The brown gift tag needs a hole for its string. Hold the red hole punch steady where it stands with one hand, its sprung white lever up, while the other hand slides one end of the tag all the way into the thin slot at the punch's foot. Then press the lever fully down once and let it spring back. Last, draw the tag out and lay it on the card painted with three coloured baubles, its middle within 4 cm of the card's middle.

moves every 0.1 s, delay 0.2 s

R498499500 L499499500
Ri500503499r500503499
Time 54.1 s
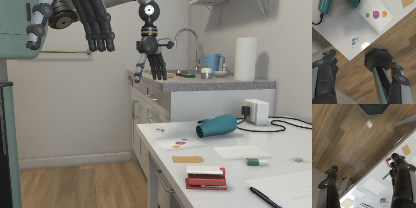C510 R462493378499600500554500584126t500425645i523574647m500574647r477574647e389412392 L496518511500600499446499416126t500576645i523426647m500426647r477426647e477426579

Ri500511495r500511495
Ri500520489r500520489
Ri500519489r500519489 L498499500
Ri500516489r500516489
Ri500511491r500511491
Ri500507494r500507494
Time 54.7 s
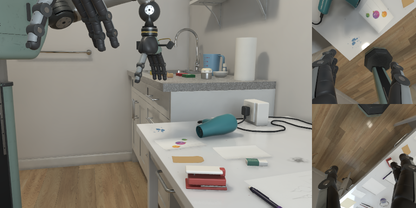C510 R462493378499600500554500584126t500424645i523595635m500574647r477595635e389412392 L495518511500600499447499416126t500576645i523426647m500426647r477426647e477426579

hold
hold
Li500498499r500498499
Li500490495r500490495
Li500486493r500486493
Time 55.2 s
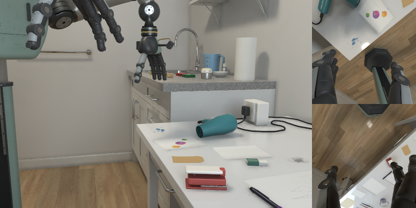C510 R462493378499600500554500584126t500424645i523602629m500574647r477602629e389412392 L495518511500600499447499416126t500576645i523426646m500426647r477426646e477426579

Li500481489r500481489
Li500485491r500485491
Li500488492r500488492
Li500491493r500491493
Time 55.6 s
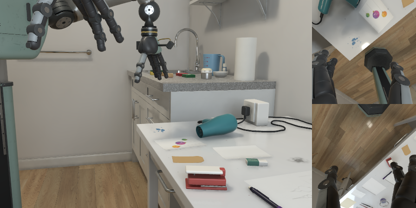C510 R462493378499600500554500584126t500424645i523602629m500574647r477602629e389412392 L495518511500600499447499416126t500576645i523407636m500426647r477407636e477426579

hold
hold
R505502507501503498500t500504500m500496500 L499498497499499498500t500496500m500504500
R515505517503507495500t500507500m500493500 L500496493497497496500t500493500m500507500
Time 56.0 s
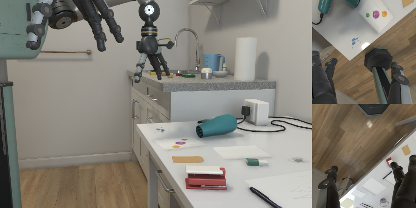C510 R462493378499600500554500584126t500424645i523602629m500574647r477602629e389412392 L495518511500600499447499416126t500576645i523398630m500426647r477398630e477426579

R524508526504510493500t500510500m500491500 L501494491497495494500t500490500m500510500
R529510532505512491500t500510500m500490500 L501494491497495494500t500490500m500510500
R532511535506513490500t500509500m500490500 L501494490496495494500t500491500m500510500
R532511536506513490500t500508499m500490499 L501494490496495493500t500492500m500510500
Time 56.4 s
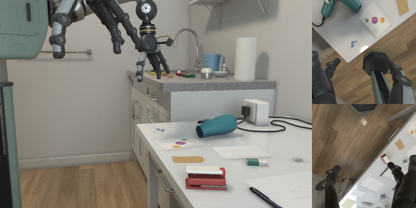C510 R473497388509599505565490575111t500435645i523602629m500563647r477602629e391416391 L496516508507600495452499412111t500566645i523398629m500437647r477398629e476426580

R532510536506513490500t500506499m500489499 L501494490496495493500t500494500m500504500
R532510536506513490500t500506500m500489500e512517502 L501494490496495494500t500494499m500504500
R532511536507514490500t500507500m500489500e514516505 L500494490496495494500t500499500m500506500
R532511536506513490500t500508500m500489500 L501494490497496493500t500490501i500504503m500525499r500504503
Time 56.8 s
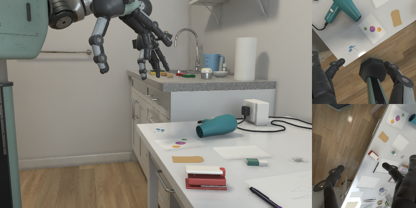C510 R490502405526596510577473557087t500443645i523602629m500548646r477602629e396424390 L498514503518598490460498409093t500557645i523398629m500446647r477398629e476425580

R532511535506513490500t500509500m500489500 L501494491497496493500t500502500i500499500m500501500r500499500
R532511536506513490500t500509500m500489500 L501494490496495494500t500499499
R531511535506513490500t500509500m500488500 L501494490496495494500t500498499m500491500
R532511536506513490500t500509500m500488500 L500494490496495493500t500498499m500495499
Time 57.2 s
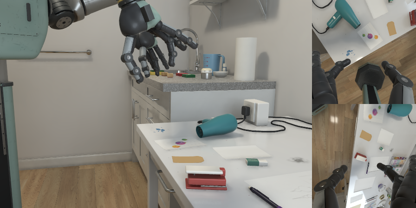C510 R505508421541590512582458538065t500453645i523602629m500535647r477602629e402432394 L499512498528595486466497406087t500555646i523398629m500451647r477398629e476424578

R532511535506513490500t500508500m500488500e519518519 L500494490496495493500
R532510535505513490500t500509500m500495500 L501495490497495494500
R529509532505512491500t500510500m500495500 L501495490497495494500
R523508527504510492500t500511499 L501494490497495494500
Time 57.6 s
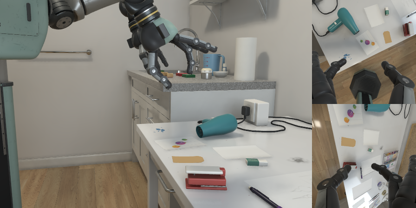C510 R519512434554584510581445519045t500461645i523602629m500524647r477602629e410440402 L500510495537591484472495404087t500553645i523398629m500448646r477398629e477423575

R514505517503507494500t500512499m500497500 L500495493497497495500
R505501507t500503500
Rt500509498i500498502m500485495r500498502
Rt500501500i500501500m500499500r500501500
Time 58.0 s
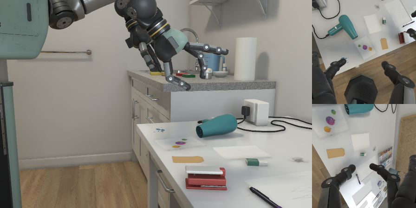C510 R527515442561579507578439508031t500472645i523602629m500521647r477602629e415445407 L501508492544588483476493403088t500553645i523398629m500448646r477398629e478421572

Rt500504500m500503501
Rt500501500m500504501 L499499499
Rt500510497i500498502m500486494r500498502
R497499499t500501501i500501499m500502501r500501499
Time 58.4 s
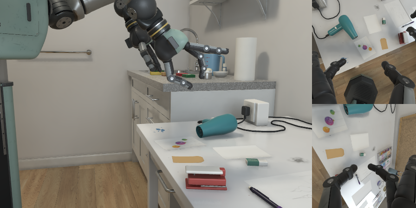C510 R527515442561579507578438508026t500475644i523602630m500518646r477602630e415445407 L501508492544588483476493403088t500553645i523398629m500448646r477398629e478421572

Rt500500501m500502501 L498499500
Rt500499501m500509503
hold
hold
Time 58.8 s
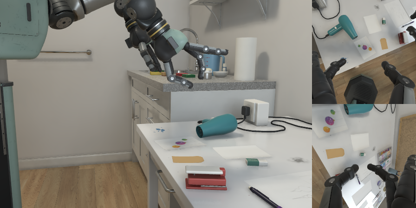C510 R526515442561579507578438508022t500477645i523601630m500517646r477601630e414445407 L501508492544588483476493403088t500553645i523398629m500448646r477398629e478421572

hold
R498502500e501503503 L499503500e500500497
R498508500e501508503 L498508500e500506497
R498514500e501515503 L498514499e500515497
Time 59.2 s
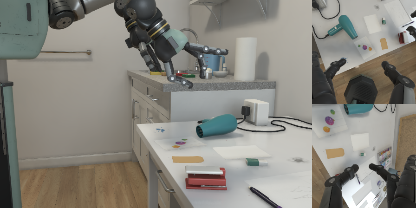C510 R526516442561579507578438508025t500478645i523601631m500520646r477601631e414445407 L501510492544588483476493403088t500553645i523398629m500448646r477398629e477421572

R498520499e501522503 L499519499e501521498
R499523499e502525502 L500523500e502523498
R499522499e502523502 L499522500e502522498
R498518500e501520502 L498519500e501520498
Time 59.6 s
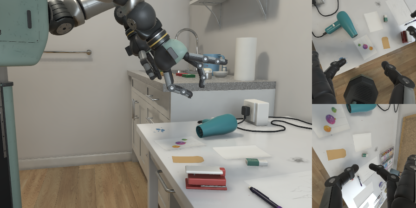C510 R526524442561579507578438508025t500478645i523601631m500520646r477601631e415453407 L501518492544588483476493403088t500553645i523398629m500448646r477398629e478429571

R498517500e501520502 L497517500e501520498
R498517500e501520502 L498517500e501520498
R498517500e501520503 L499517500e501519498
R499516500e501519503 L499516500e500518498
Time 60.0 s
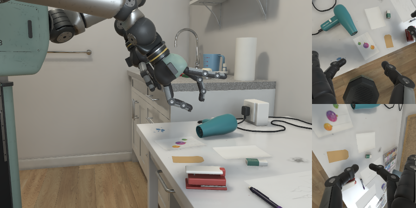C510 R526533442561579507578438508025t500478645i523601631m500520646r477601631e415462407 L501526492544588483476493403088t500553645i523398629m500448646r477398629e478438571

R499518499e501520503 L498517500e501519498
R498517499e501519502 L498516500e501519498
R498515500e501518502 L499515500e500517498
R498516500e501519502 L499516500e500519498
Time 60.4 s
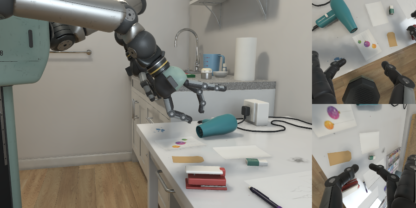C510 R526541442561579507578438508025t500478645i523601631m500520646r477601631e415470407 L501534492544588483476493403088t500553645i523398629m500448646r477398629e478445571

R498517500e501520503 L499517500e501520498
R499517500e501520502 L499517500e501520498
R499515500e501519502 L499516499e500518498
R498517500e501520502 L498517499e500520498
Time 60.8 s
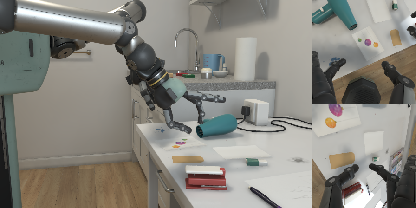C510 R526548442561579507578438508025t500478645i523601631m500520646r477601631e415477407 L501542492544588483476493403088t500553645i523398629m500448646r477398629e478453571

R498518499e501521502 L498518500e500521499
R499515499e501519502 L499515500e500519499
R499509500e501514503 L499509500e499514499
hold
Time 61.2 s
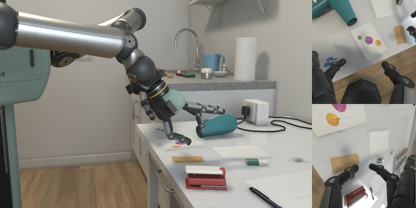C510 R526556442561579507578438508025t500478645i523601631m500520646r477601631e414486407 L501550492544588483476493403088t500553645i523398629m500448646r477398629e477461571

hold
hold
hold
hold
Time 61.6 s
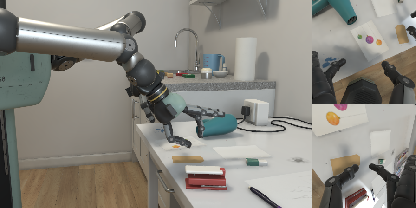C510 R526557442561579507578438508025t500478645i523601631m500520646r477601631e414487407 L501551492544588483476493403088t500553645i523398629m500448646r477398629e477463571

R498511496
R498522494
R499523495
R498517497
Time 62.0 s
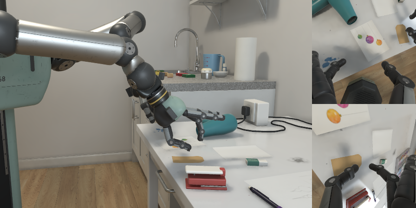C510 R526563441561579507578438508025t500478645i523601631m500520646r477601631e414490406 L501551492544588483476493403088t500553645i523398629m500448646r477398629e477463572

R490509498
R481504496t500498501
R476502495t500495502
R474502494t500493503
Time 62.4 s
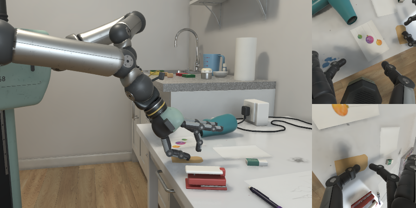C510 R523566440562579507578438508020t500483643i523601631m500520646r477601631e412492402 L501551492544588482476493403088t500553645i523398629m500448646r477398629e477463572

R475501494t500492503e487496482
R478501495t500491503
R486502497t500490503
Rt500490503
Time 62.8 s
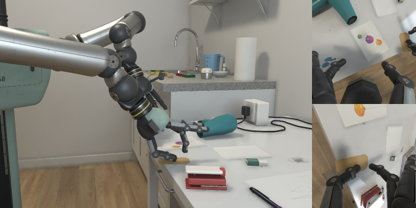C510 R512566437562578507578438508020t500482644i523601631m500520646r477601631e407491394 L501551492544588482476493403088t500553645i523398629m500448646r477398629e477463572

Rt500489503
Rt500488503
R498501500t500487503
R497492500
R495483499500500499500t500487503
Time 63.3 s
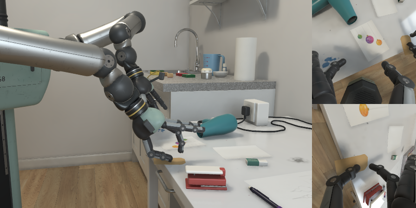C510 R512566437562578507578438508021t500482644i523601631m500520646r477601631e406490393 L501551492544588482476493403088t500553645i523398629m500448646r477398629e477463572

R487485499500502493500
R476493499501504487500t500503499
R469498499502504485500t500507498e474510471
R469499499502504484500e473513473
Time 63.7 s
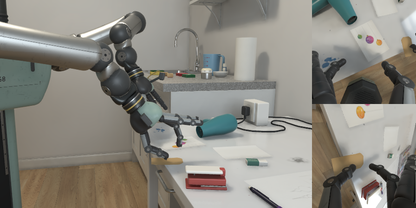C510 R508561437567574506574433507033t500470647i523601631m500520646r477601631e400490387 L501551492544588482476493403088t500553645i523398629m500448646r477398629e477463572

R474502500501503483500t500505499e476518477
R479506501501503482500e479522482
R485510501501502482500e483526486
R491514500501501483500e486533492 Le501502499
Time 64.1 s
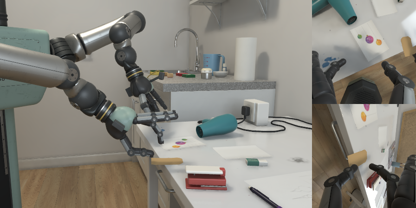C510 R497561437583555503555417502026t500477645i523601631m500520646r477601631e389497377 L501551492544588483476493403088t500553645i523398629m500448646r477398629e477463572

R494516499501500483500e490541497
R496516498500500483500e495542503
R499515498500500483500e499545509
R503514499500500482500
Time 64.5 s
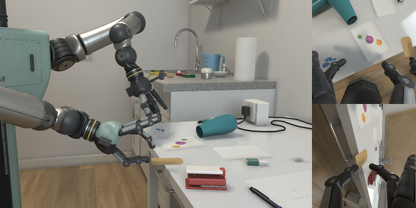C510 R493568437595531502531405500025t500478645i523601631m500520646r477601631e385512375 L501551492544588483476493403088t500553645i523398629m500448646r477398629e477463572

R509510499500500484500
R514505501499500487500
R512501501499500492500
R505499501500500497500
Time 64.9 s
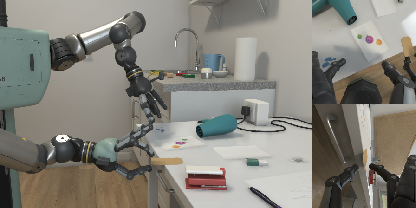C510 R497572437600509502509400500025t500478645i523601631m500520646r477601631e387527381 L501551492544588483476493403088t500553645i523398629m500448646r477398629e477463572

hold
hold
hold
hold
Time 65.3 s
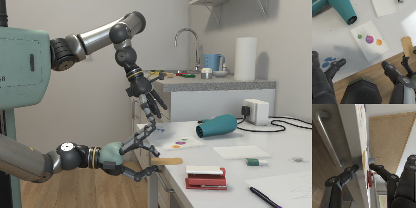C510 R498572437600507502507400500025t500478645i523601631m500520646r477601631e388528383 L501551492544588483476493403088t500553645i523398629m500448646r477398629e477463572

hold
R500500500
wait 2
R497499500
R496499500t500504500m500496500
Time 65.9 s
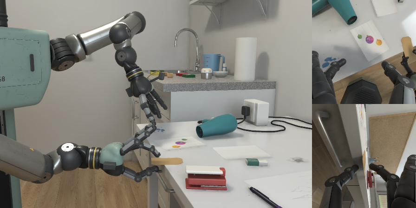C510 R499572437600507502507400500025t500478645i523601631m500520646r477601631e388528383 L501551492544588483476493403088t500553645i523398629m500448646r477398629e477463572

Rt500505500m500495500
R498499500
Rt500505500m500495500
Rt500505500m500495500
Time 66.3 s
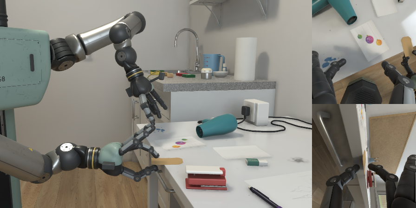C510 R498572437600507502507400500017t500481645i523601631m500516646r477601631e388528383 L501551492544588483476493403088t500553645i523398629m500448646r477398629e477463572

Rt500505500m500495500
Rt500505500m500495500 L500499497
Rt500505500m500495500 L504499483
R499498500t500505500m500495500 L509498467
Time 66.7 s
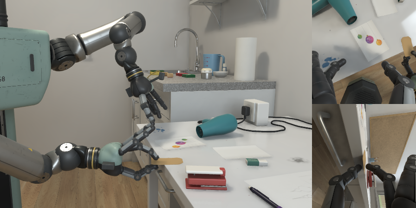C510 R498572437600507502507400500006t500487645i523601631m500511647r477601631e388528383 L501551491544588483476493403088t500553645i523398629m500448646r477398629e477463571

R497490497t500505500m500495500 L513497455501501500500
R494482492t500505500m500495500e495488491 L514496450e505494452
R490483481501502499500t500505500m500494500e489487487 L514496447500501499500e502495450
R486489469502503498500t500507499m500493499 L515496447499502499500e500499450
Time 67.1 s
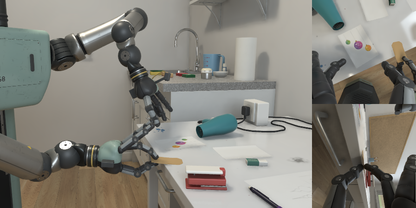C510 R496567435600507502507400500000t500490646i523601631m500507648r477601631e387526380 L507550470543588483475493403088t500553645i523398629m500448646r477398629e480461553

R486495462502504498500t500506497i500501499m500492496r500501499e471504483 L515496447
R488497459502504497500t500511495i500499501m500484492r500499501 L515496448
R492501459502504497500t500515493i500495504m500478489r500495504 L513498447500501499500
R497502461502504497500i500493506r500493506 L513499447500502499500
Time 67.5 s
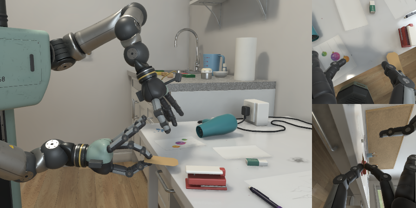C510 R491565420600504497504400497000t500491646i523601631m500507648r477601631e376525373 L513549450543588482474493404088t500553645i523398629m500448646r477398629e479461532

R499504468502504498500i500493505r500493505 L512501447
R500504476502503498500i500494505r500494505e497500499 L510503447
R500501488501502499500i500493504r500493504e500499500 L507505448
R500499497i500493504r500493504 L506506448
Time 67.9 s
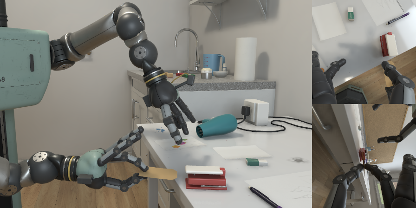C510 R491567405600501491500400493000t500491646i523593637m500507648r477593637e370525371 L519550426543589482472494404088t500553645i523398629m500448646r477398629e473466508

Ri500494503r500494503 L504506455
Ri500493504r500493504 L503505464
Ri500493504r500493504 L502502481499501499500
Ri500494503r500494503
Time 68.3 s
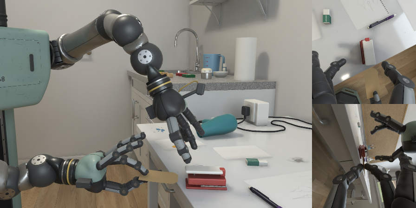C510 R491567404600501491500400493000t500491646i523584642m500507648r477584642e370525371 L521553406543589482472494404088t500553645i523398629m500448646r477398629e461477486

L501498503499500499500
hold
Ri500499500r500499500
L499500501
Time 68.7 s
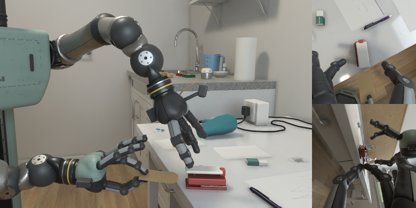C510 R491567404600501491500400493000t500491646i523579645m500507648r477579645e370525371 L521553404543588481472493404088t500553645i523398629m500448646r477398629e460478485

hold
hold
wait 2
R501499502499500501500 L506507502499499502500t500496500m500504500
R502499502498499501500 L512516502499498503500t500492500m500508500
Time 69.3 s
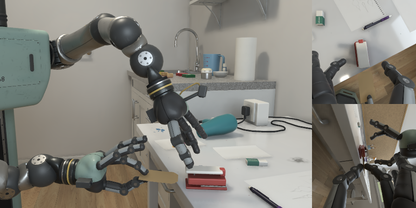C510 R491567404600501490500400493000t500491646i523578645m500507648r477578645e370525371 L521553404543588481472493404088t500553645i523398629m500448646r477398629e460478485

R502499501498499501500 L513520501500498503500t500489500m500511500
R502500500499499502500 L510519498t500491500m500511500
R502499501499500502500 L507515498t500493500m500511500
R502499502498500502500 L504511499t500495500m500511500
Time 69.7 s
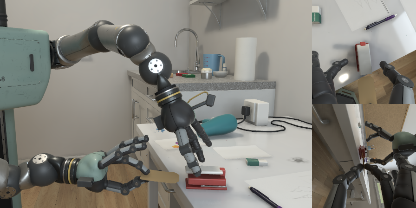C510 R492567404600502491502400495000t500491646i523578645m500507648r477578645e371524371 L526561404540590482474492404071t500546645i523398629m500457646r477398629e455489479

R502499502498499502500 L502506501t500494500m500512500
R502499501 Lt500492500m500512500
R502499501499500501500 L499499503t500490500m500506500
R502499502498500502500 Lt500489500m500498500
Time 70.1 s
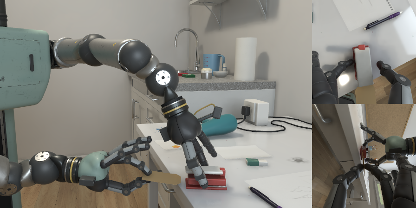C510 R493567404600505492505400497000t500491646i523578645m500507648r477578645e371523371 L528565402540590482474492404052t500539645i523398629m500470646r477398629e452495476

R501499501 Lt500495500m500501500
Lt500498499i500501502m500508499r500501501
Lt500495498i500505504m500515496r500505504
L499499503499500500500t500491498i500506505m500519495r500506505
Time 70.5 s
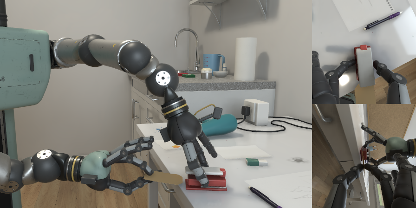C510 R493568404599507492507400499000t500491646i523578645m500507648r477578645e371522371 L528565402540590482474492404040t500530645i523397629m500473646r477398629e452495476

Lt500490497i500509507m500516495r500506505
Lt500489498i500505504r500506505
Li500503502r500507505
Lr500507504
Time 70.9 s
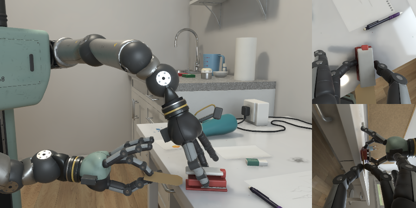C510 R493568404599507492507400499000t500491646i523578645m500507648r477578645e371522371 L528565402540590481475491404036t500531645i523408638m500477646r477404634e453495476

Lt500489497i500501501r500507504
Li500503502r500507504
R500499500 Lr500507504
R502500499499501500500 Li500502501r500507504
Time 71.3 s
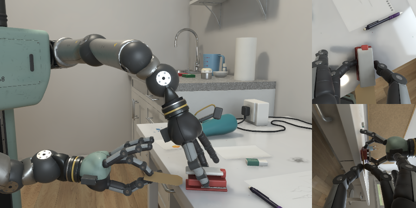C510 R493568404599507492507400499000t500491646i523578645m500507648r477578645e371522371 L528565402540590481474491404036t500530645i523410640m500477646r477412640e453495476

R504500498499502499500
R506500500499501499500 L498499503i500501500m500516495r500506503
R507500500 Li500502501r500506503
R507500500 Li500504502
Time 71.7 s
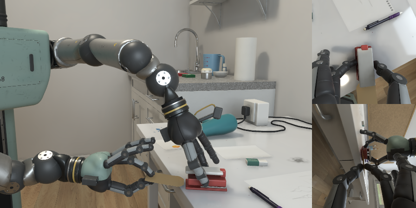C510 R495568403599506490506400500000t500491646i523578645m500507648r477578645e373523371 L528565403540590482474492404036t500530645i523414641m500477646r477417642e453495476

R508502501500500498500
R509504500499500495500e511509509
R510505500499500494500e514513512 Li500503501
R510505500499500493500e513515513
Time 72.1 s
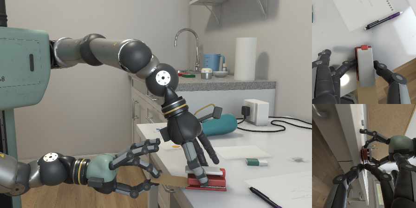C510 R498569403599504490504400500000t500491646i523578645m500507648r477578645e376525374 L528565403540590482474492404036t500530644i523417643m500477646r477418643e453495476

R508503501499500494500 Li500503501
R506502501500500496500 Li500503501
R503500501500500497500
hold
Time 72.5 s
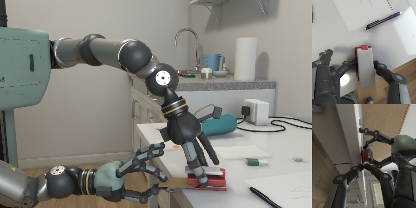C510 R502571403599495491495400501000t500491646i523578645m500507648r477578645e380531378 L528565403540590482474492404036t500530644i523420644m500477646r477418643e452495476

R500499501
hold
hold
Lt500495499m500508498r500502501
Lt500499500m500501500r500499500
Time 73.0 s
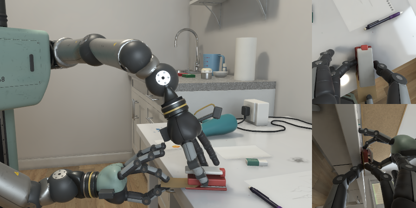C510 R503571402599493491493400501000t500491646i523578645m500507648r477578645e380531379 L528565403540590482474492404036t500530644i523422645m500477646r477418643e452495476

Lt500501500m500499500r500499500
Lr500501500
Lt500501500r500501500
Lt500501500m500499500
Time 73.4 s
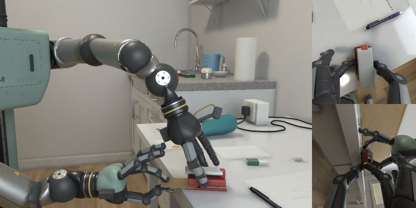C510 R503571402599493491493400501000t500491646i523578645m500507648r477578645e380531379 L528565403540590482474492404040t500532645i523422645m500474647r477417643e453495476

Lt500505500i500498499m500495500r500499500
Lt500508500i500488494m500490500r500491495
Lt500506500i500483491m500492500r500488492
Lt500502500i500486492r500486490
Lt500499500i500488491r500488491
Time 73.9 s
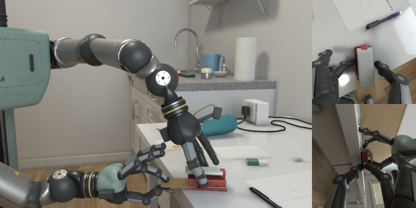C510 R503571402599493491493400501000t500491646i523578645m500507648r477578645e380531379 L528565402540590482474492404053t500537645i523411640m500467647r477410639e453495476

hold
Li500493494
hold
L498493503500500501500r500499499e498499499
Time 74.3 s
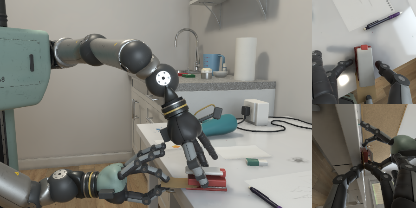C510 R503571402599493491493400501000t500491646i523578645m500507648r477578645e380531379 L528565402540590481474491404054t500537645i523400631m500465647r477398630e453495476

L497483503500499504500e498493498
L494477506499499508500
L491477512499499511500e507481508
L490483518499499514500
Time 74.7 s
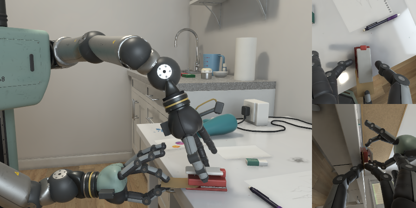C510 R503571402599493491493400501000t500491646i523578645m500507648r477578645e380531379 L527558403533592481476489404054t500537645i523398629m500465647r477398629e453491477

L488493523499499515500
L489502520499499512500
L492509513499500507500
L495513507500500504500
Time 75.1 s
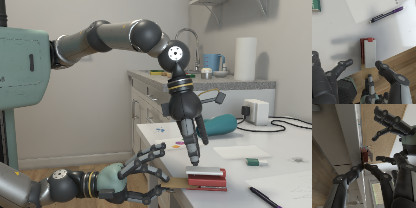C510 R503571403599493491493400501000t500491646i523578645m500507648r477578645e380531379 L523556410517597480480484403054t500537645i523398629m500465647r477397629e459483483

L497512504
L498511503e500513496
L498513503
L498516503
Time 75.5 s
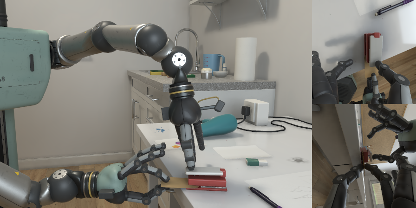C510 R503571402599493491493400501000t500491646i523578645m500507648r477578645e380531379 L522560411514597479480482404053t500537645i523398629m500465647r477397629e461485484

L498518503
L498519503
Lt500499502
L497516503503500500500
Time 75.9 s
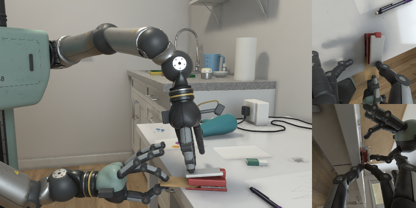C510 R503571403599493491493400502000t500491646i523578645m500507648r477578645e380531379 L522562411514596477480480404053t500536644i523398629m500465647r477397629e462486485

hold
hold
hold
L497498504t500500503
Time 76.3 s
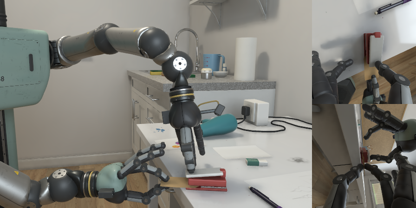C510 R503571403599493491493400502000t500491646i523578645m500507648r477578645e380532379 L522562410513596476480479404053t500536644i523398629m500465647r477397629e463486486

L497480506
L497469515t500500502
L495463528503499499500t500500499
L494466541
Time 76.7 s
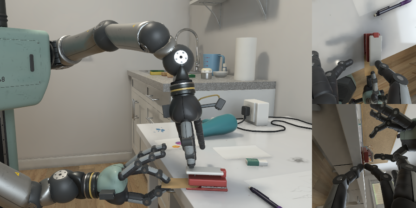C510 R503572402599493491493400501000t500491646i523578645m500507648r477578645e380531379 L522555412513597479480482404053t500536647i523398629m500465647r477397629e463480488

R498498503 L493474547
R493500502 L493481550
R485500502 L492486550
R475499503 L491489550
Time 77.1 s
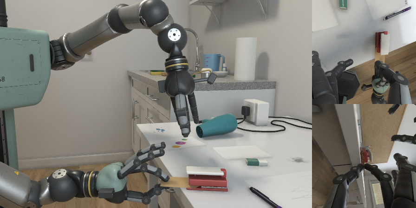C510 R501571403599493491493400501000t500491646i523578645m500507648r477578645e379531378 L519542434514597480480483404053t500536645i523398629m500465647r477397629e474465512

R469497505500500501500e485496490 L491491551
R476494518500498503500 L491493552
R488490532499496506500 L491493550500500501500
R499488542499494508500e507484497 L491493552
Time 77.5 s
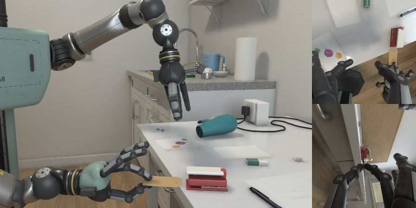C510 R491570407600495492495400501000t500491646i523578645m500507648r477578645e373529374 L516538453515597480480483404053t500536645i523398629m500465647r477397629e479460537

R507486546500493509500e515482501 L491493551
R510487549500492510500e518480503 L491493551
R509487548499492510500e519480504 L491493550e492499545
R509487548499492510500e520480506 L491493550e487498544
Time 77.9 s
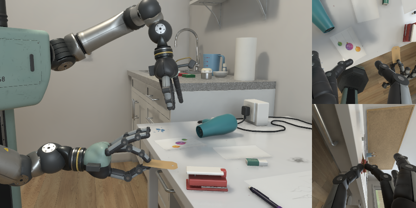C510 R494565429599510503510401502000t500491646i523578645m500507648r477578645e379522374 L512535478514597479480482404053t500536645i523398629m500465647r477397629e479460560

R509487548499493511500e521480508 L491492550e486502543
R509487548499493511500e523480511 L491492550e487508543
R510488548500493510500e524482514 L491493550e486512541
R514491548500493510500e527487519 L491493550e483511539
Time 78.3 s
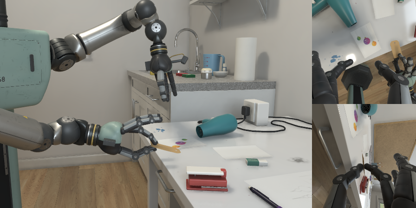C510 R498560450596526513525403506000t500490646i523578645m500507648r477578645e388514378 L508532501514597479480482404053t500536645i523398629m500465647r477397629e473461581

R517495545499495511500e530492525 L491493547e481509536
R521500542498497511500e532497531 L491493542e483510529
R522504536498498510500e531501534 L493494533e486507521
R519505528498499508500e525503531 L496496518e491501510
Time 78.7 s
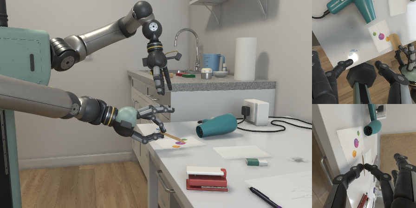C510 R506559468591538518538408508000t500490646i523578645m500507648r477578645e401510388 L505530518514597479480482404053t500536645i523398629m500465647r477397629e464467598

R514504519499500505500e518502525 L498498505
R506503510500500503500
R501500503
hold
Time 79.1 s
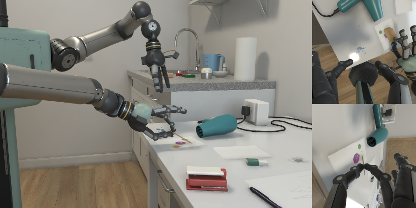C510 R513561477587547518545411510000t500490647i523578645m500507648r477578645e409511398 L505530523514597479480482404053t500536645i523398629m500465647r477397629e462468602

hold
hold
hold
L498498499
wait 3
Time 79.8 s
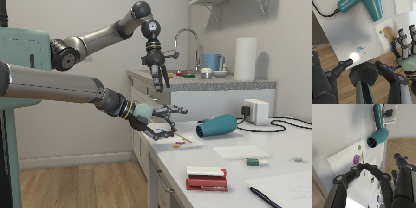C510 R513561477587547518546412510000t500490647i523578645m500507648r477578645e409511398 L505529523514597480480482404053t500536645i523398629m500465647r477397629e462468602

R500501500498500507500t500513494i500502499m500481491r500502499
R501502500497500514500t500505496i500511494m500492495r500511494
R501502500497500517500t500496498i500517490m500504498r500517490
R499504500497500517500t500493499i500519488m500508499r500519488
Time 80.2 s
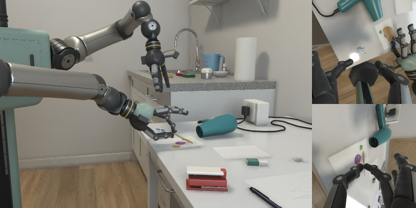C510 R513562477581556517554417512000t500490646i523581643m500507648r477581643e411510401 L504529523514597480480483404053t500536645i523398629m500465647r477397629e462468602

R495502498497500512500t500492499i500515489m500509499r500515489
R490500497498500507500t500495500i500508494m500506500r500508494
R484498496499500505500t500498500i500504496r500504496
R481494496499500505500e499493497
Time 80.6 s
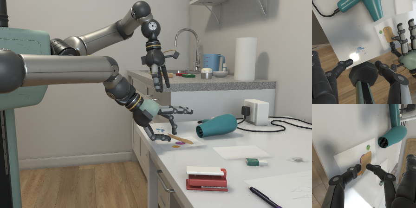C510 R511564476570570515569429515013t500484645i523601631m500514646r477601631e414507406 L505529523514597480480482404053t500536645i523398629m500465647r477397629e462468602

R481486496499500505500i500501499r500501499e500484497
R483479497499500506500e501483501
R489484498e502489503
Re501495503 Le501497499
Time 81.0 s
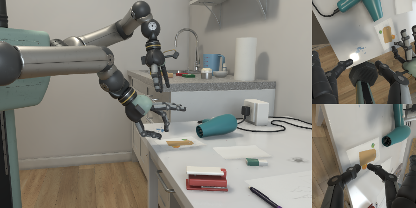C510 R503559475564576514574435516015t500483645i523602629m500515646r477602629e414502404 L504529523514597480480483404053t500536645i523398629m500465647r477397629e462468601

hold
hold
hold
hold
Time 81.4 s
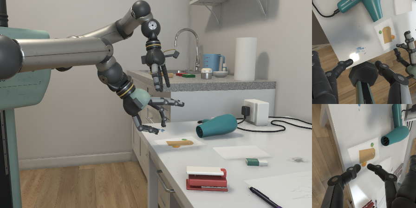C510 R502557475563576514575436516015t500483645i523602629m500515646r477602629e414501405 L504529523514597480480483404053t500536645i523398629m500465647r477397629e462467601

R491488494t500496500m500504500
R483478488t500493500m500507500
R478471484t500490500m500510500
R478470484t500488500m500511500
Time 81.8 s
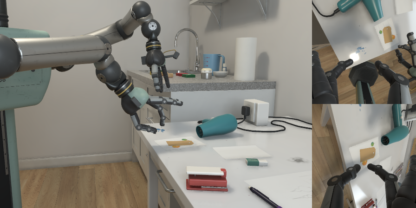C510 R499553472563576514575435516020t500480645i523602629m500518646r477602629e412499401 L505529523514597479480482404053t500536645i523398629m500465647r477397629e462467602

R480474486t500488500m500512500
R484479489
R491488494
hold
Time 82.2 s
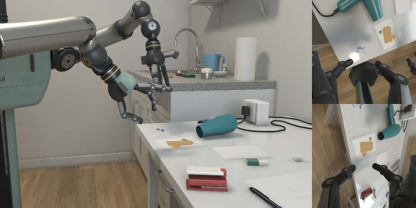C510 R491542466563576514574435516046t500468645i523602629m500531646r477602629e407493395 L504529523514597479480482404053t500536645i523398629m500465647r477397629e462467602

hold
hold
hold
hold
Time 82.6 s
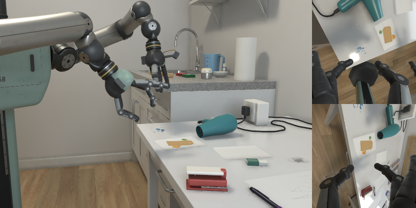C510 R490541466563576514575435516050t500466645i523602629m500533646r477602629e407493394 L505529523514597480480482404053t500536645i523398629m500465647r477397629e462467602

hold
hold
hold
hold
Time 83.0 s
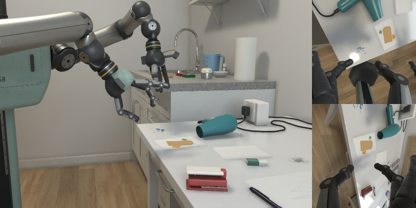C510 R490541466563576514575435516050t500466645i523602629m500533646r477602629e407493394 L505529523514597480480482404053t500536645i523398629m500465647r477397629e462467602

hold
hold
hold
hold
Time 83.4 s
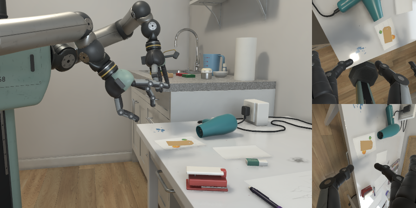C510 R490541466563576514575435516050t500466645i523602629m500533646r477602629e407493394 L505529523514597480480482404053t500536645i523398629m500465647r477397629e462467602

done
